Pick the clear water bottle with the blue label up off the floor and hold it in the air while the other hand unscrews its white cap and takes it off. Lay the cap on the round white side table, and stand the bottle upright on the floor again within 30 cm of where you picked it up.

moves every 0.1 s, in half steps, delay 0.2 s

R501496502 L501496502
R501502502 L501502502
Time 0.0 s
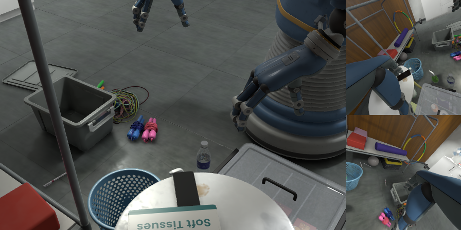C538 R482655595500600500401500484154t526483696i537667699m507668700r478668694e544500661 L562662458500600500599500516154t526517696i537333698m507332700r478331694e591493490

R501516502e498528494 L501516502e496528495
R502536503e496548495 L501534502e496546495
R502552503e496562495 L501548502e498560497
R502552503e499564496 L501550502e499562498
R501538502e499550496 L501536502e499548498
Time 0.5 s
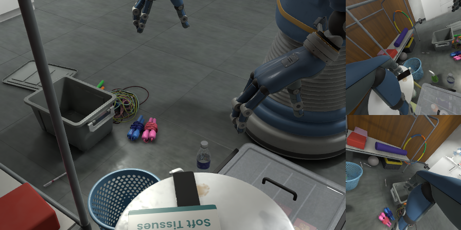C538 R482659595500600500401500484154t526483696i537667699m507668700r478668694e543505661 L562665458500600500599500516154t526517696i537333698m507332700r478331694e591497490

R501518502
hold
hold
hold
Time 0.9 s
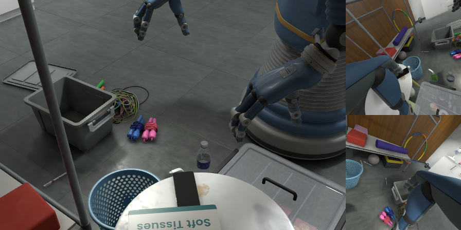C538 R482665595500600500401500484154t526483696i537667699m507668700r478668694e544510661 L562671458500600500599500516154t526517696i537333698m507332700r478331694e591502490

hold
hold
Li501500500m501500500r500510501
Li503500500m502500500r500551496
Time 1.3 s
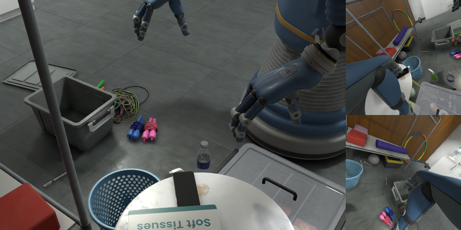C538 R482665595500600500401500484154t526483696i537667699m507668700r478668694e544510661 L562671458500600500599500516154t526517696i537333698m507332700r478332694e591502490

Li504500500m503500500r502596458
Lm503500500r503585426
Lr503545422
Lr502509454
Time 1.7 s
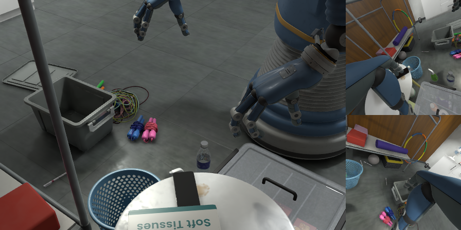C538 R482665595500600500401500484154t526483696i537667699m507668700r478668694e544510661 L562671458500600500599500516154t526517696i541333699m510332700r480433636e591502490

hold
hold
L494502515500506500500t500493502i501511501m500507500
L486508531500514500500t500488502i501516501m500512500
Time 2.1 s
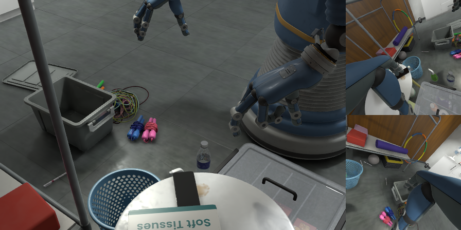C538 R482665595500600500401500484154t526483696i537667699m507668700r478668694e544510661 L562671458500600500599500516154t526518696i541333699m511332700r482435607e591502490

L473518557500528500500i500514500m500512500
L462526581498540501500t500488500i500511500m500512500
L448536606498552501500t500490499i500512500m500512500
L439546626500562500500t500490499i500513500m500512500
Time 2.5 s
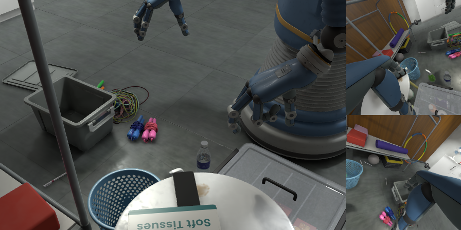C538 R482665595500600500401500484154t526483696i537667699m507668700r478668694e544510661 L558675467500600500600500501125t527502698i542353700m511348700r482435607e588504491

L432552637500568500500t500489500i500512500m500512500
L428556642501570502500t500487500i500512500m500512500
L428560642501570502500t500487500i500512500m500512500
L431564643501568502500t500489500i500512500m500512500
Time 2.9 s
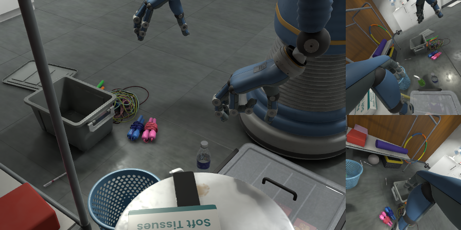C538 R482665595500600500401500484154t526483696i537667699m507668700r478668694e544510661 L548682484501600499596499470099t527490698i542367700m511362700r482435607e578511497

L433570638501568502500t500489500i500505500m500512500
L435578634501566502500t500490500i500505500m500511500
L436588629502562503500t500490500i500504500m500505500
L439600624502558503500t500502500i500501500m501500500
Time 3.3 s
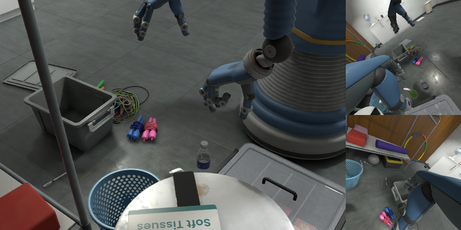C538 R482665595500600500401500484154t526483696i537667699m507668700r478668694e544510661 L538693506501600499578498437072t527475698i542378700m511377700r482435607e566522507

L445612611502554503500t500495499i500505499m500504499r500500497
L452624601502548503500t500498500i500501500m500502500r500500499
L460636582501540504500t500494500i500503500m500503500r500500499
L469644565501530504500t501486499i499506500m500506499r500499496
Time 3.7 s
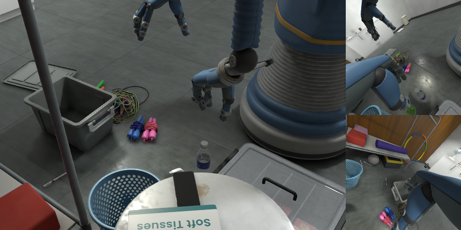C538 R482665595500600500401500484154t526483696i537667699m507668700r478668694e544510661 L527713525502600500552499415062t527470698i542382699m511381699r482435605e556540519

L481642540t500498500i500501500m500502500r500500501
L490628523501508504500t499503500i500497500m500498500
L497602510m500496501
L501574502
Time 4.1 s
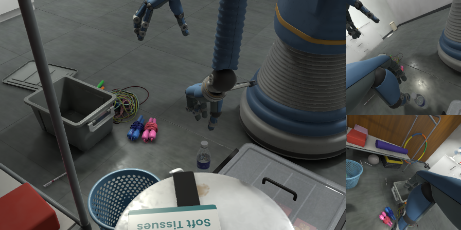C538 R482665595500600500401500484154t526483696i537667699m507668700r478668694e544510661 L524733532502600500543499410056t527465697i541384699m511384699r482435606e552563524

L502542499498498504500
L500518497
hold
hold
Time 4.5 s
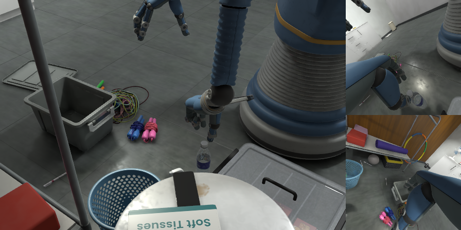C538 R482665595500600500401500484154t526483696i537667699m507668700r478668694e544509661 L524742533501600501543500410062t526469698i541381699m511381700r482435606e552573524

hold
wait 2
L503494500
L503492500
hold
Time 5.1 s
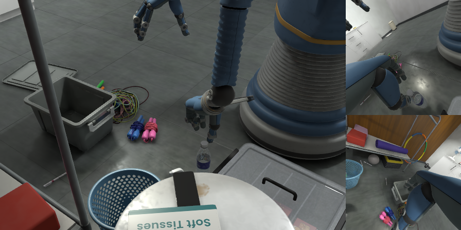C538 R482665595500600500401500484154t526483696i537667699m507668700r478668694e544510661 L524743532500600500543500410062t526469698i541381699m511381700r482435606e552573524

hold
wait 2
L500506500t500494500i500504500m500505500
L500518500
L500538500i500504500m500505500
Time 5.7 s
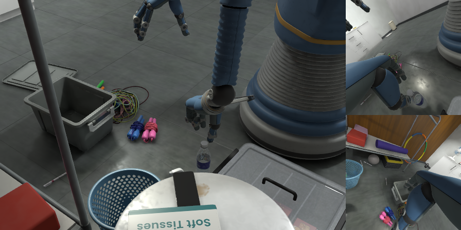C538 R482665595500600500401500484154t526483696i537667699m507668700r478668694e544510661 L524742532500600500543500410060t526468698i541382699m511382700r482435606e552573524

L500554500t500497500i500504500m500505500
L498564501t500497500i500504500m500505500
L501568502i500504500m500505500
L501556502t500497500i500504500m500505500
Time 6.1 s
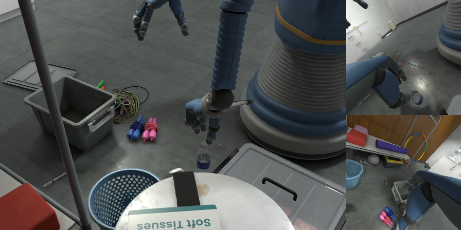C538 R482665595500600500401500484154t526483696i537667699m507668700r478668694e544510661 L524750532501600500543500410048t526462698i541388699m511389700r482435606e553581524

L501542502t500497500i500504500m500505500
L500522500t500497500i500504500m500505500
Lt500497500i500504500m500505500
Lt500497500i500504500m500505500
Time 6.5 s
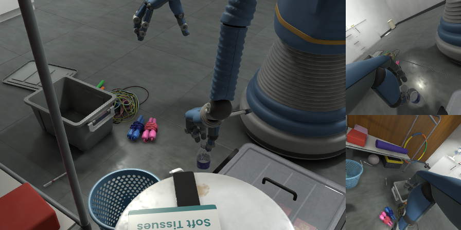C538 R482665595500600500401500484154t526483696i537667699m507668700r478668694e544510661 L524758532501600500543500410040t527459698i541392699m511395700r482435606e555590524

L501498502t500496500i500504500m500505500
Lt500496500i500504500m500505500
Lt500496500i500504500m500505500
Lt500496500i500504500m500505500
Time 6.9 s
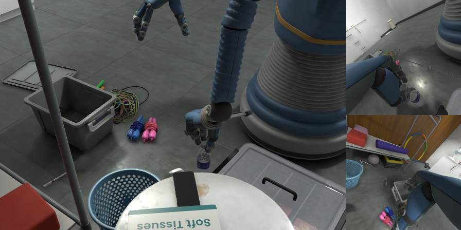C538 R482665595500600500401500484154t526483696i537667699m507668700r478668694e544510661 L524759532500600500543500410030t527455698i541397699m511401700r482435606e555590524

Lt500496500i500504500m500505500
Lt500501500i500504500m500501500
Li500504500
Li500504500
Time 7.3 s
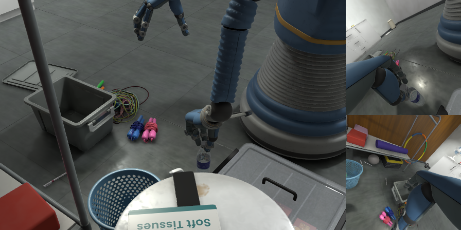C538 R482665595500600500401500484154t526483696i537667699m507668700r478668694e544510661 L524759532500600500543500410023t527453698i541402700m511406700r482435606e555590524

Li500505500
Lt500494499i500502500m500503499
Lt501482496i499506498m500508497r500500496
R502498503t500504501i500496501m500496500r500496500 L503494500t502473493i498509496m499512495r500500495
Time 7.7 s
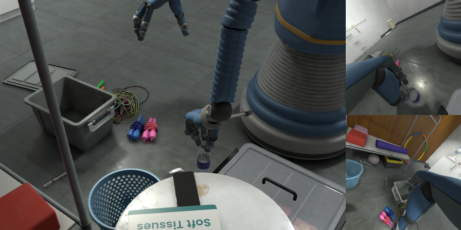C538 R482665595500600500401500484154t526483696i537667699m507668700r478668694e544510661 L524759532500600500543500410022t527454698i542406700m511406700r482435606e555590524

R508498507497500500500t500511502i500489501m500488500r500488500 L502482499500506500500t502476493i498510496r500500495
R514500512493502501500i500488501m500488500r500488500 L500466500500512500500t502478494i498511496r500500495
R526500520486502498500t500514500i500488500m500488500r500488500 L500436500500520500500t502478494i498512496m500512495r500500495e488456507
R538502529482504496500t500511500i500489500m500488500r500488500 L500408503500530500500t502475492i498514495m500513494r500499495
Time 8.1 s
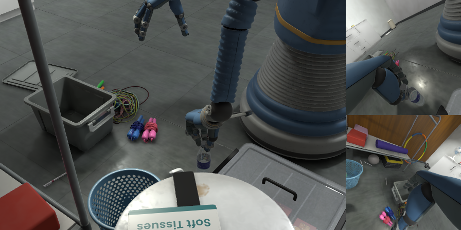C538 R482665595500600499401500484139t527492698i537656700m507658700r478658694e543509662 L524757532500600500541500409018t527450698i542405700m510407700r482435600e555589525

R551506539476504496500t500510500i500490500m500488500r500489500 L498378501500538500500t502472491i498515495m500514494r500499496
R561508546471504495500t500504500i500496500m500495500r500495500 L501358502499546498500t502470490i497516494m499515493r500499496
R573512555464506493500t500504500i500497500m500496500r500497500 L501346502499550498500r500499496
R584516559458506492500t500501500i500499500m500499500 L501342502500554497500
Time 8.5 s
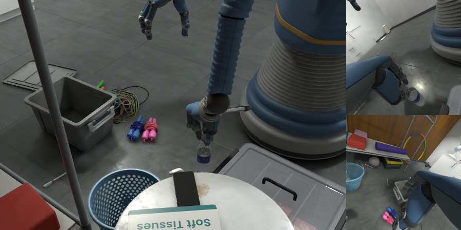C538 R488666598501600490401499486115t527504698i537645700m507645700r478646694e538511675 L524745532499600500527500404018t527450698i542406700m511408699r482434595e551575527

R589516562455506492500t500509500i500495500m500497500 L502342506499558496500r500498498
R593518564455506492500t500501500i500499500m500499500e460620706 L505344514501560494500e489404567
R594520561454506493500t500508500i500495500m500497500 L508350524499564496500r500498498
R594522561454506493500t500497500i500502500m500501500 L512360531499566496500
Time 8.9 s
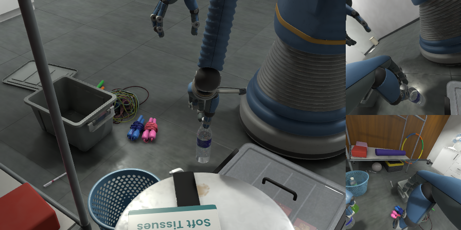C538 R500668606502595470401498489107t527509698i537641700m507643700r478644694e530523705 L524721533498600500498500400017t527450698i542406699m511408699r482432591e549556537

R593526554454506493500m500501500 L516374543499568496500
R594532549454506493500 L518388552499568496500
R594538539454506493500 L521402562499568496500
R596546529454506493500 L523414568499568496500e507458601
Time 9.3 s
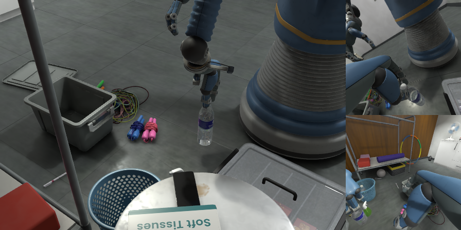C538 R516671614503584445400498493109t527508698i537643700m507643700r478644694e529546733 L526698539498600500459499409017t527450698i542406699m511408699r482431590e549541550

R593556511455508494500 L526426576501568494500e512458587
R588564495458506495500 L527438580499568496500e514460573
R576570471465506497500 L529448586500568497500e516460563
R560574453470504498500 L530456591500568497500e520464571
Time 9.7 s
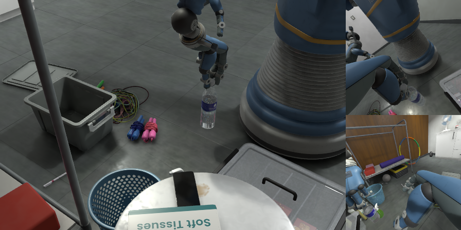C538 R528676616502571429400499496110t527508698i537643700m507643700r478644694e535572749 L529688548499600499433499426017t527450698i542406699m511408699r482431590e551531565

R544570440 L531464595500568497500e520474578
R528562435488502497500 L532472599502568496500e521478575
R518550438 L532480597502562496500e518486565
R509542447 L528486587500554497500e516490556
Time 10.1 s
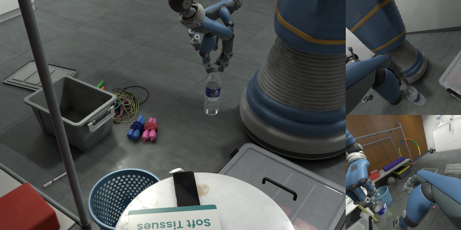C538 R537687609501559419400500498110t527507698i537643700m507643700r478644694e538593745 L534681562499600499410498456017t527450698i542406699m511408699r482431590e555524578

R505530458500500500500 L524490570502542499500e512494539
R504520469 L518492552502530499500e506500521
R501512482 L512494531502518499500e501502504
Le496506495
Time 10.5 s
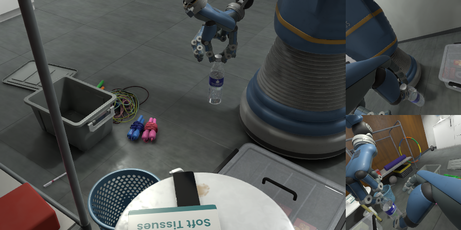C538 R538693601501557418400500498110t527507698i537643700m507643700r478644694e537599738 L538679575499600499401499484017t527450698i542406699m511408699r482431590e558521586

hold
hold
R502498499
hold
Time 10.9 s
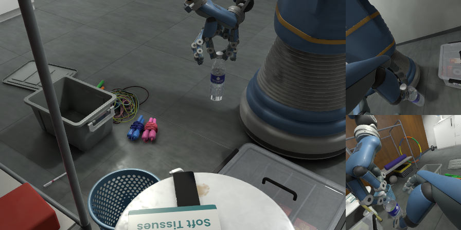C538 R538695599501557418400500498110t527507698i537643700m507643700r478644694e537600736 L539679578500600499401500489017t527450698i542406699m511408699r482431590e558521586

hold
hold
R502496499 L503498498
L504498499
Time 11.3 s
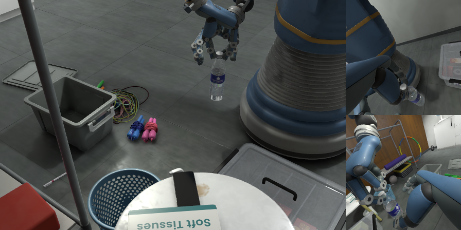C538 R538695599501557418400500498110t527507698i537643700m507643700r478644694e537600736 L539679578500600500401500489017t527450698i542406699m511408699r482431590e558521586

hold
R502496499 Lt501471491m499514494
L502496499
hold
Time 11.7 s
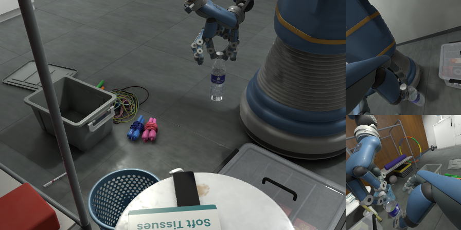C538 R538694599501557418400500498110t527507698i537643700m507643700r478644694e536600736 L539680578500600500401500489017t527450698i542406699m511408699r482431590e558521586

hold
R503502490t500503500i500496500m500495500r500495500
R504510482
R506522465t500503500i500496500m500495500r500495500
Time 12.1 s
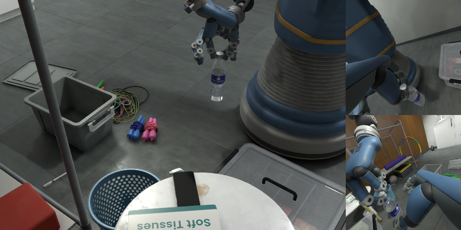C538 R538694599501557418400500498110t527507698i537643700m507643700r478644694e536600736 L539680578500600500401500489017t527450698i542406699m511408700r482431590e558521586

R505532451t500503500i500496500m500495500r500495500
R504542436t500503500i500496500m500495500r500495500
R503546426t500503500i500496500m500495500r500495500
R503544429t500503500i500496500m500495500r500495500e506550429
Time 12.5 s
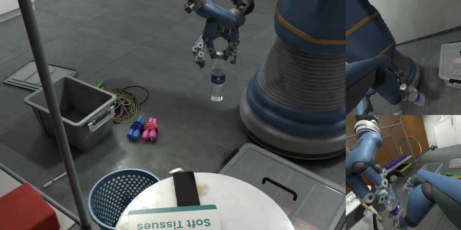C538 R539698594502557418400500498100t527511698i537637700m507636700r478637694e536604729 L539680578500600500401500489017t527450698i542406699m511408700r482431590e558521586

R503538439t500503500i500496500m500495500r500495500
R503530455t500503500i500495500m500495500r500495500
R501520466t499504500i500495500m500495500r500495500
R501512479i500495500m500495500r500495500
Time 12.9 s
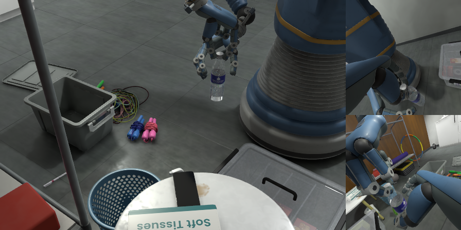C538 R539706582502557418400500498089t527515698i537631700m507629700r478630694e537611719 L539680578500600500401500489017t527450698i542406699m511408700r482431590e558521586

Rt500504500i500495500m500495500r500495500
Rt500504500i500495500m500495500r500495500
Rt500504500i500495500m500495500r500495500
Rt500505500i500495500m500495500r500495500
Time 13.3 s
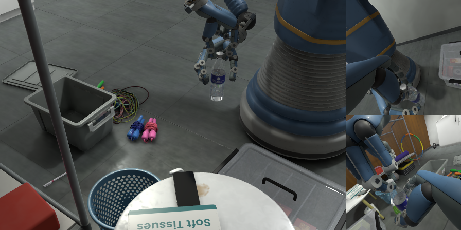C538 R539708580502557418400500498080t526519698i537626700m507623700r478624694e537613717 L539680578500600500401500489017t527450698i542406699m511408700r482431590e558521586

Rt500505500i500495500m500495500r500495500
Rt500505500i500494500m500495500r500495500
Rt500505500i500494500m500495500r500495500
Rt500505500i500494500m500495500r500495500
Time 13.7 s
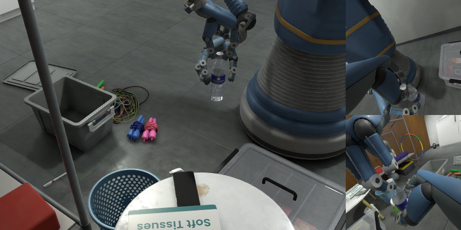C538 R539708580501557418400500498068t527524698i537620700m507617700r478618694e537613716 L539680578500600500401500489017t527450698i542406699m511408700r482431590e558521586

Rt500506500i500494500m500495500r500495500
Rt500506500i500499500m500495500r500495500
Rt500506500m500495500r500495500
Rt500504499i500496499m500499499r500495500
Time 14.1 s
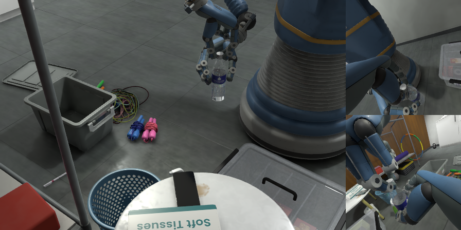C538 R539708580501557418400500498056t527531698i537613700m507611700r478612694e537613716 L539680578500600500401500489017t527450698i542406699m511408699r482431590e558521586

Rt500512498i500491499m500497499
Rt501519496i500487497m500494497
Rt502521496i500487498m500493498
Rt502522496i500486497m500491498r500498500
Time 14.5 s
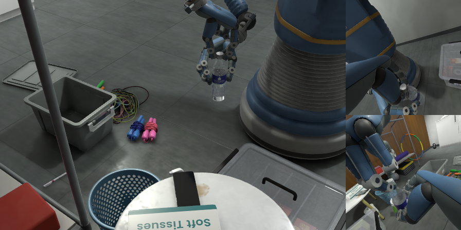C538 R539708580501557418400500498052t526534698i537612700m507611700r478606694e537613716 L539680578500600500401500489017t527450698i542406699m511408699r482431590e558521586

hold
Ri500487497r500498500 Lt500470490
hold
L502498499500498500500
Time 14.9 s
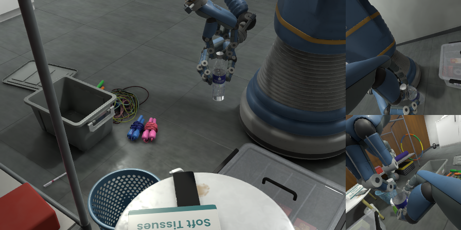C538 R539708580501557418400500498046t527537698i537609699m507608700r478604694e537613716 L539679578500600500401500489017t527450698i542406699m511408699r482431590e558521586

L502498499500488500500
L502496499501472502500
L500496500501448502500
L500496500501424502500
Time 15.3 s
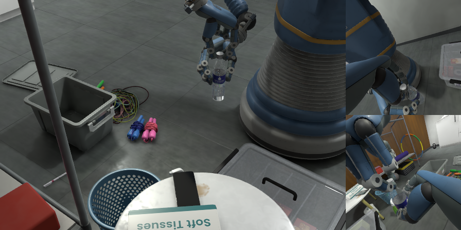C538 R539708580501557418400500499046t526537698i537609699m507608700r478604694e537613716 L539680578500600500401500486017t526450698i542406699m511408699r482431590e558521585

L500496500501398502500e485488400
L499496498501376502500t505470490
L499496498501362502500e499466359
L498494497501358502500t512471491i498512496m499519491
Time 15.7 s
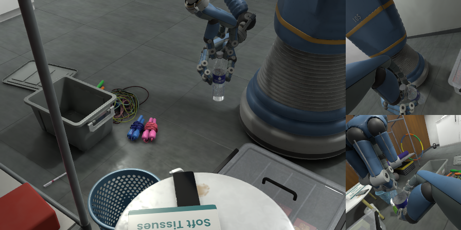C538 R539708580502557418400500498045t526537698i537609699m507608700r478604694e537613717 L539680578500600499414500448017t520450697i542408699m511405701r482431590e557518573

L496494498501360502500e518458341
Rm500491497 L498492497502366503500t517472491
L499492496502384503500
L504494495504408502500
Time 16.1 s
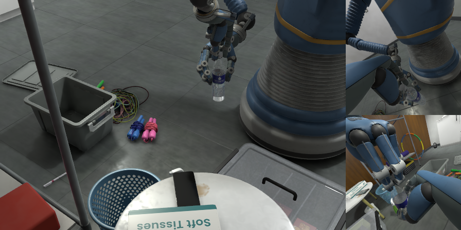C538 R539708580502557418400501498045t526538697i537609700m507608700r478604694e537613717 L538680578500600499481499402017t524450697i543407699m511406700r482431590e559511551

L505494496503428500500t504471491i496516494m499515493
L503496498503440500500
L504496499503446500500e514506436
L504496502501446502500e503500488
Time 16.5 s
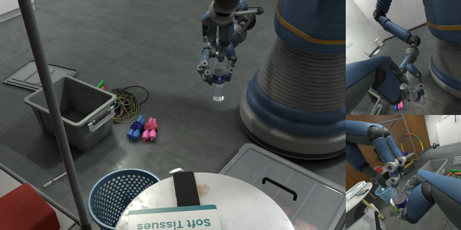C538 R539708580502557418400500498045t526538698i537609700m507608700r478604694e537613716 L538679578500600499527499404017t529449697i543405700m510408700r482431590e564508530

L504496502501444502500
L503496500500442500500
L502496499500440500500
L502496499498440501500
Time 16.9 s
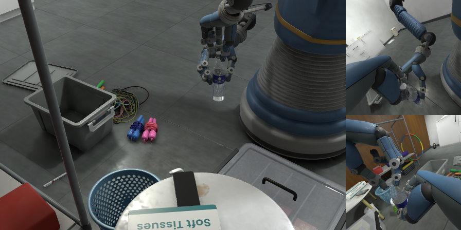C538 R539708580501557418400500498045t526537698i537609700m507608700r478604694e537613716 L538679578500600500552500414017t529449697i543405700m510408700r482431590e564507531

L500496500498432501500
L500496500498420501500
L500496500498412501500
L502496499498406501500t501471491i496518494
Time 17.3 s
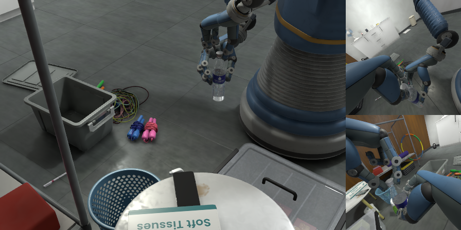C538 R539708580501557418400500498045t526537698i537609700m507608700r478604694e537613716 L538679578501600501581500442017t529449698i542405700m510408699r482431590e562506545

L503496498497404502500e498508644
L503496498497402502500
L502496499497404502500
L503496500498406501500
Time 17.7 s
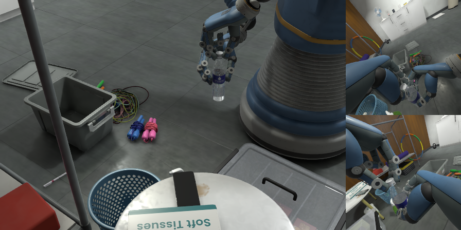C538 R539708580501557418400500498045t527537698i537609700m507608700r478604694e537613716 L538679577500600501599500483017t528450698i542405700m510408699r482431590e561506565

L501496502498408501500
L501496502498410501500
L501496502498414501500e525500587
L501496504498418501500e507504532
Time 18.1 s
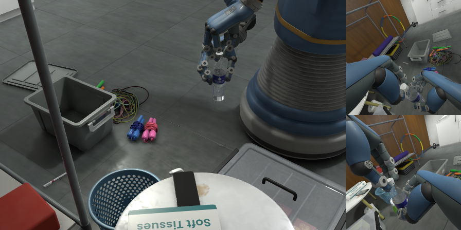C538 R539708579502557418400500498045t527537698i537609700m507608699r478604694e537613716 L539679577500600500594500534017t528450698i542405700m510408699r482431590e565506583

L501496504498418501500e483514468
L501498504500412500500e458532411
L502498503500408500500e441554366
L504498502502398499500e438570356
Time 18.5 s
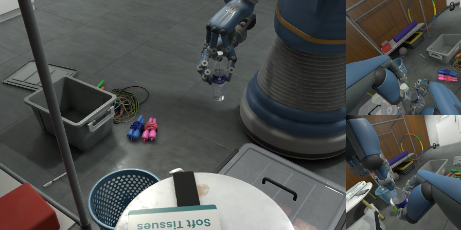C538 R539708580501557418400500498045t527537698i537609700m507607699r478604694e537613716 L539679577499600499564501576017t528450698i542405700m510408699r482431590e564507584

L504498499502384499500
L504498499503370500500
L503498500503360500500
L502496503503358500500
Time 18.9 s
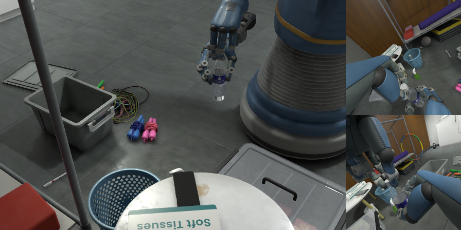C538 R539708580501557418400500498045t527537698i537609700m507607699r478604694e537613716 L539679577499600499510501599017t528450698i542405700m510408699r482431590e556517566

L501496504503356500500
L500498503503364500500t501471490i497518493m500512494
L498498501503376500500
L497496500503396500500
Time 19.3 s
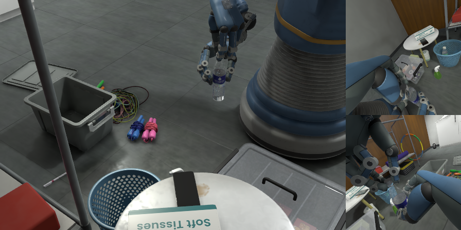C538 R539708580501558418400500498045t527537698i537608699m507607699r478604694e537613716 L540678578500600499445501584017t528450698i542405700m510409699r482431590e552526554

L497490500501418502500
L499484498501440502500
L499476498501458502500
L499470498501474502500
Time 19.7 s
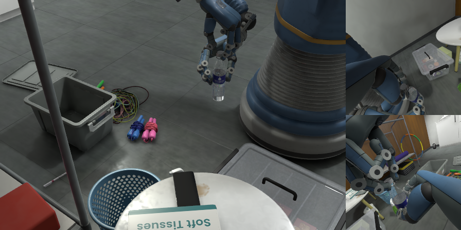C538 R539708580501557418400500499045t526537698i537608699m507607699r478604694e537613716 L540678578501600499409501541017t528450698i542406700m511409699r482431590e552531543

L500468500
L500472500
Le501494502
hold
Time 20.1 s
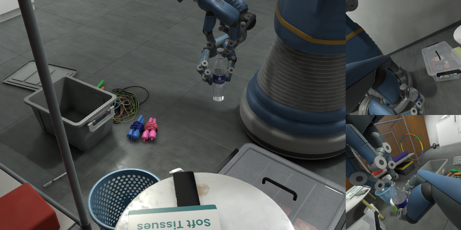C538 R539708580501557418400500498045t527537698i537608699m507607699r478604694e537613716 L539674578500600499404500527017t528450698i542406700m511409699r482431590e553528538

hold
hold
R501496502500498500500 L501496484500504500500
R501496502500496500500 L503494468500510500500
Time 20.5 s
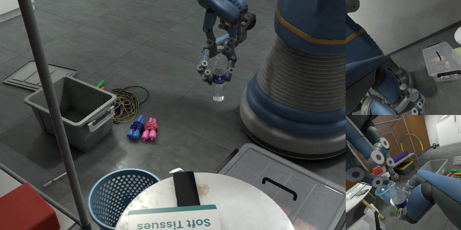C538 R539708580501557418400500498045t526537698i537608699m507607699r478604694e537613716 L539673578500600500404500527017t528450698i542406700m511409699r482431590e553527539

R500498503500492500500 L504494436500520500500
R498500504500488500500 L507494408501530502500
R498504507500486500500 L509494379500538500500
R497510510500482500500 L509494356500544500500e524474443
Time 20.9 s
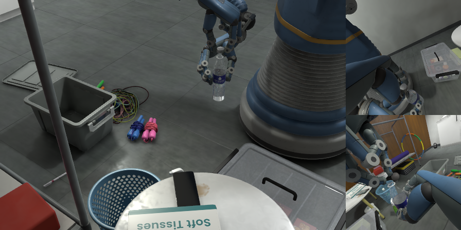C538 R539708580504557418400500496045t527537698i537608699m507607699r478604694e537612717 L539672572500600500406500533017t528450698i542406700m511409699r482431590e555525535

R496522511500478500500 L509494343499548498500
R494536512500474500500 L509494336497550500500
R495556514500472500500 L509496336497550500500t500471490
R495574514501474502500 L509498336496550501500
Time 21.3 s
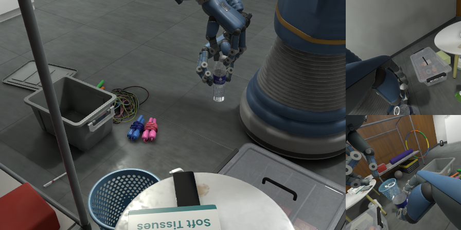C538 R539711581513557419401500484045t527537698i537608699m507607699r478604694e536609720 L541672548499600501418499557017t528450698i542406700m511409699r482431590e560520525

R498590514501478502500 L511498335494548499500
R499596511501482502500 L511500335494548499500
R500600510501488502500e532564485 L509502333494548499500e539484439
R499598506501492502500e534566479 L511506335494546499500e539488439
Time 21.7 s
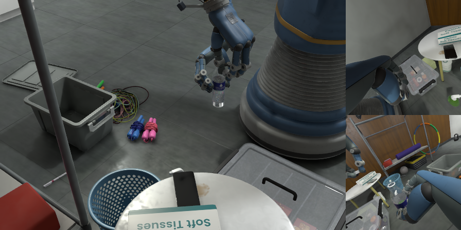C538 R539722582524557421404500471045t527537698i537608699m507607699r478604694e538614720 L542672525499600502434498575017t527450698i542406700m511408699r482431590e567515512

R499600506503494500500e538568473 L511508335494544499500e540492441
R500598503e539566465 L509510336496542501500e540496438
R501600504 L509514336496542501500
R502600503501500502500 L509516336496540501500
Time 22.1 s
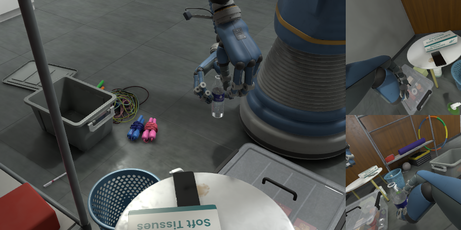C538 R539738583529557423406500465045t527537698i537608699m507607699r478604694e544624717 L543674500500600502455498589017t527450698i542406700m511408699r482431590e575512501

R501600502501502502500 L510522337496540501500
R501600502 L510526337494538502500
R500598500 L510534340494536502500
R500598500 L510540340494532502500
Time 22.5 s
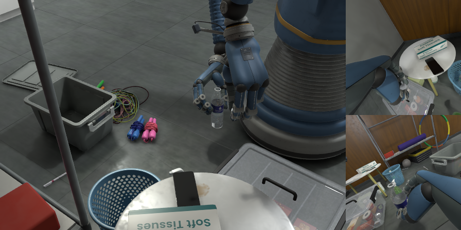C538 R539756584530556423407500463045t527537698i537608699m507607699r478604694e550634709 L544678471500600502479498598017t527450698i542406700m511408699r482431590e584513490

R498596501 L509552346494530502500
R498592501 L510566350494530502500
R500584500 L510586363494528502500
R500574500 L509600379494524502500e505610448
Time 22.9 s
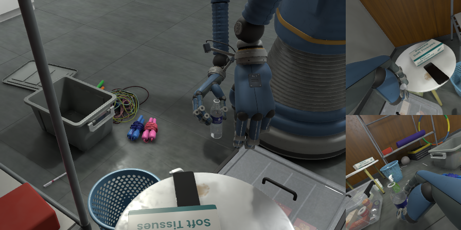C538 R539770584531556423407500463045t527537698i537608699m507607699r478604694e559644697 L545685450500600502494498600017t527450698i542406700m511408699r482431590e590519480

R500560497 L507612405494518502500
R500548500 L504614431495514504500
R500536500 L502600458
R500528500 L503580478
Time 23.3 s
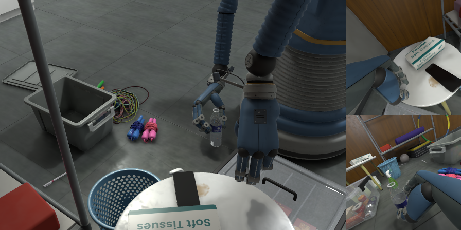C538 R540782584530556423407500463045t527537698i537608699m507607699r478604694e570652688 L546704431501600502509498600017t527450698i542406700m511408699r482431590e590535473

R500522500 L503558490
R500516500 L500540497497500502500
R499508498 L502524499t502471491i496518493m499512495
R500504500 Lt504470490i497514495m499514493
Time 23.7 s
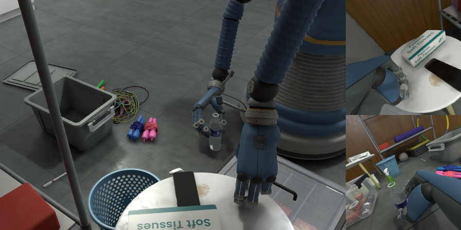C538 R539787584530557423407500464045t527537698i537608699m507607699r478604694e578657682 L547714427500600501510499599017t526450698i542407699m511408699r482431590e588545471

hold
hold
hold
hold
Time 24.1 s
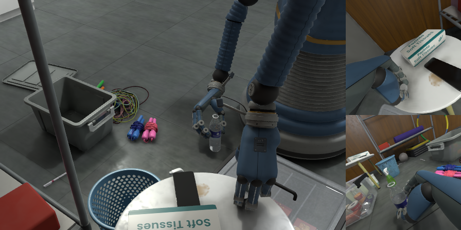C538 R539787583529557423407500464045t528537698i537608699m507607699r478604694e580657681 L546715427500600501511499599017t525451697i542407699m511409699r482431590e589546471

Rt500510498i499494499m501497499 L502508503t502484496i498507498m500507497
Rt499500500i500499500m500500501 L502500503t500499500i500500501m500501500
Rt500499500i500502500m500502500r500502500 Lt500502500i500498500m500499500
Rt499498500i500503500m499503500r500503500 L502500503t500503500i500497500m500498500
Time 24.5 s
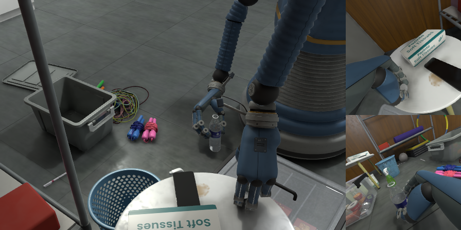C538 R539787583529557423406500465046t528536698i537609700m507607699r478604694e580657681 L546715427499600501511499599018t525451697i542407699m511408699r482431590e589546471

Rt499498500i500504500m500504500r500505500 Lt500503500i500495500m500496500
Rt499494500i500508500m500510500r500512500 L501498502t501508500i500489500m500487500r500502504
Rt498485500i500516500m500518500r500521500 L501490502t501518500i500486499m500479499r500504509
Rt498475499i500522500m500523500r500519501 L501478502t501529500i500476499m500470498r500503512
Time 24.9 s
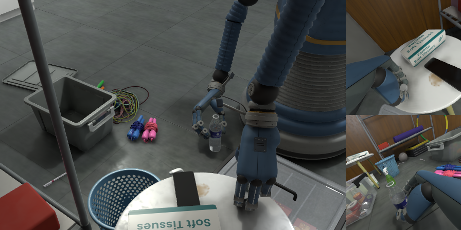C538 R539788584529557423406500465056t528531698i537614700m507613700r478610694e580658681 L546714427500600500511500599026t525454697i542402699m511402699r482432590e589545471

Rt499476499i500523500m500521500r500524500 L501458502t501527500i499477500m500480500r500502510
R500494503t500487500m500516500r500518500 L500436503t500508500i500487501m500492501r500500507
R499488511t500497500 L501416502t500495500i500497501r500500504e517438502
R494480522 L501404502t500491501r500500503e519426505
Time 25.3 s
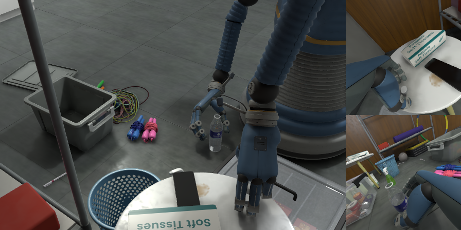C538 R539788584529557423406500465105t526507698i537639700m507637700r478635694e580658681 L546711427499600500511500599081t527482697i542377699m511375699r482435603e590541471

R486466541e434466564 L501402502e521426507
R478450560 L503410500t500497500
R469436580 L501430502
R465424591 L503448500
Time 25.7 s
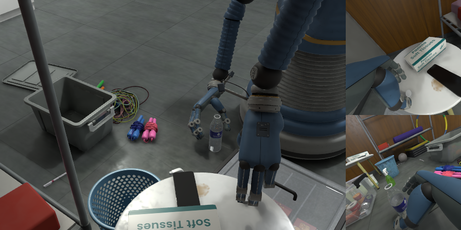C538 R538786587528558423406500465110t526506698i537642700m507643700r478643694e572653689 L546698428499600500511500599072t527474698i542377700m511377700r482435606e594529471

R466422593 L502468499
R471430586 L503482500
R477444568
R484458551
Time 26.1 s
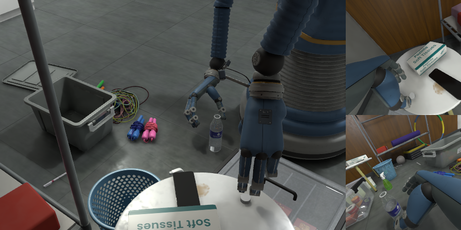C538 R533775600527559424406500466110t526506698i537642700m507643700r478643694e558642707 L546690427500600500511500599070t527473698i542377700m511377700r482435606e596523473

R491474530 L501496502
hold
hold
hold
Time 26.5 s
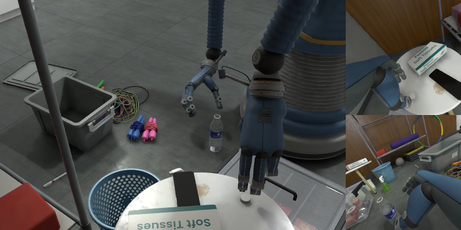C538 R530769608528558424406500465111t526506698i537642700m507643700r478643694e553637713 L546690427500600500511500599070t527473698i542377700m511377700r482435606e596523473

hold
hold
hold
R500496503 L500494503
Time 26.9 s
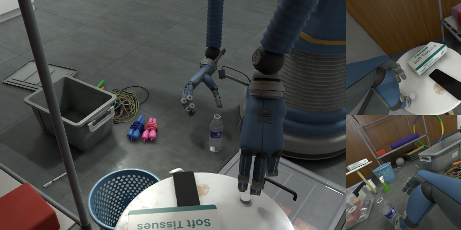C538 R530769608529557423406500465111t526506698i537642700m507643700r478643694e553637712 L546690427500600500511500599070t527473698i542377700m511377700r482435606e596523473

hold
hold
hold
hold
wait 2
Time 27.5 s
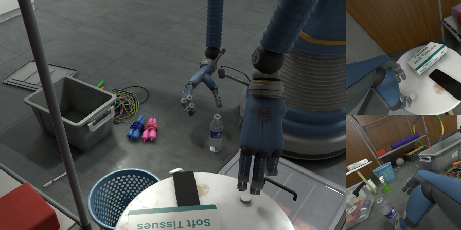C538 R530769609529557423406500465111t526506698i537642700m507643700r478643694e553637712 L546690428500600500511500599070t527473698i542377700m511377700r482435606e595523473

hold
hold
hold
hold
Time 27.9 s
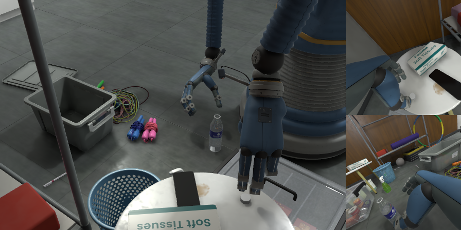C538 R530769609529557423406500465111t526506698i537642700m507643700r478643694e553637712 L546690428500600500511500599070t527473698i542377700m511377700r482435606e595523473

hold
hold
hold
hold
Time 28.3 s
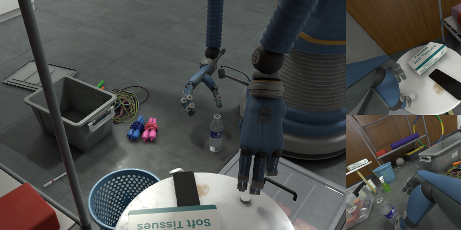C538 R530769609529557423406500465111t526506698i537642700m507643700r478643694e553637712 L546690428500600500511500599070t527473698i542377700m511377700r482435606e595523473

done
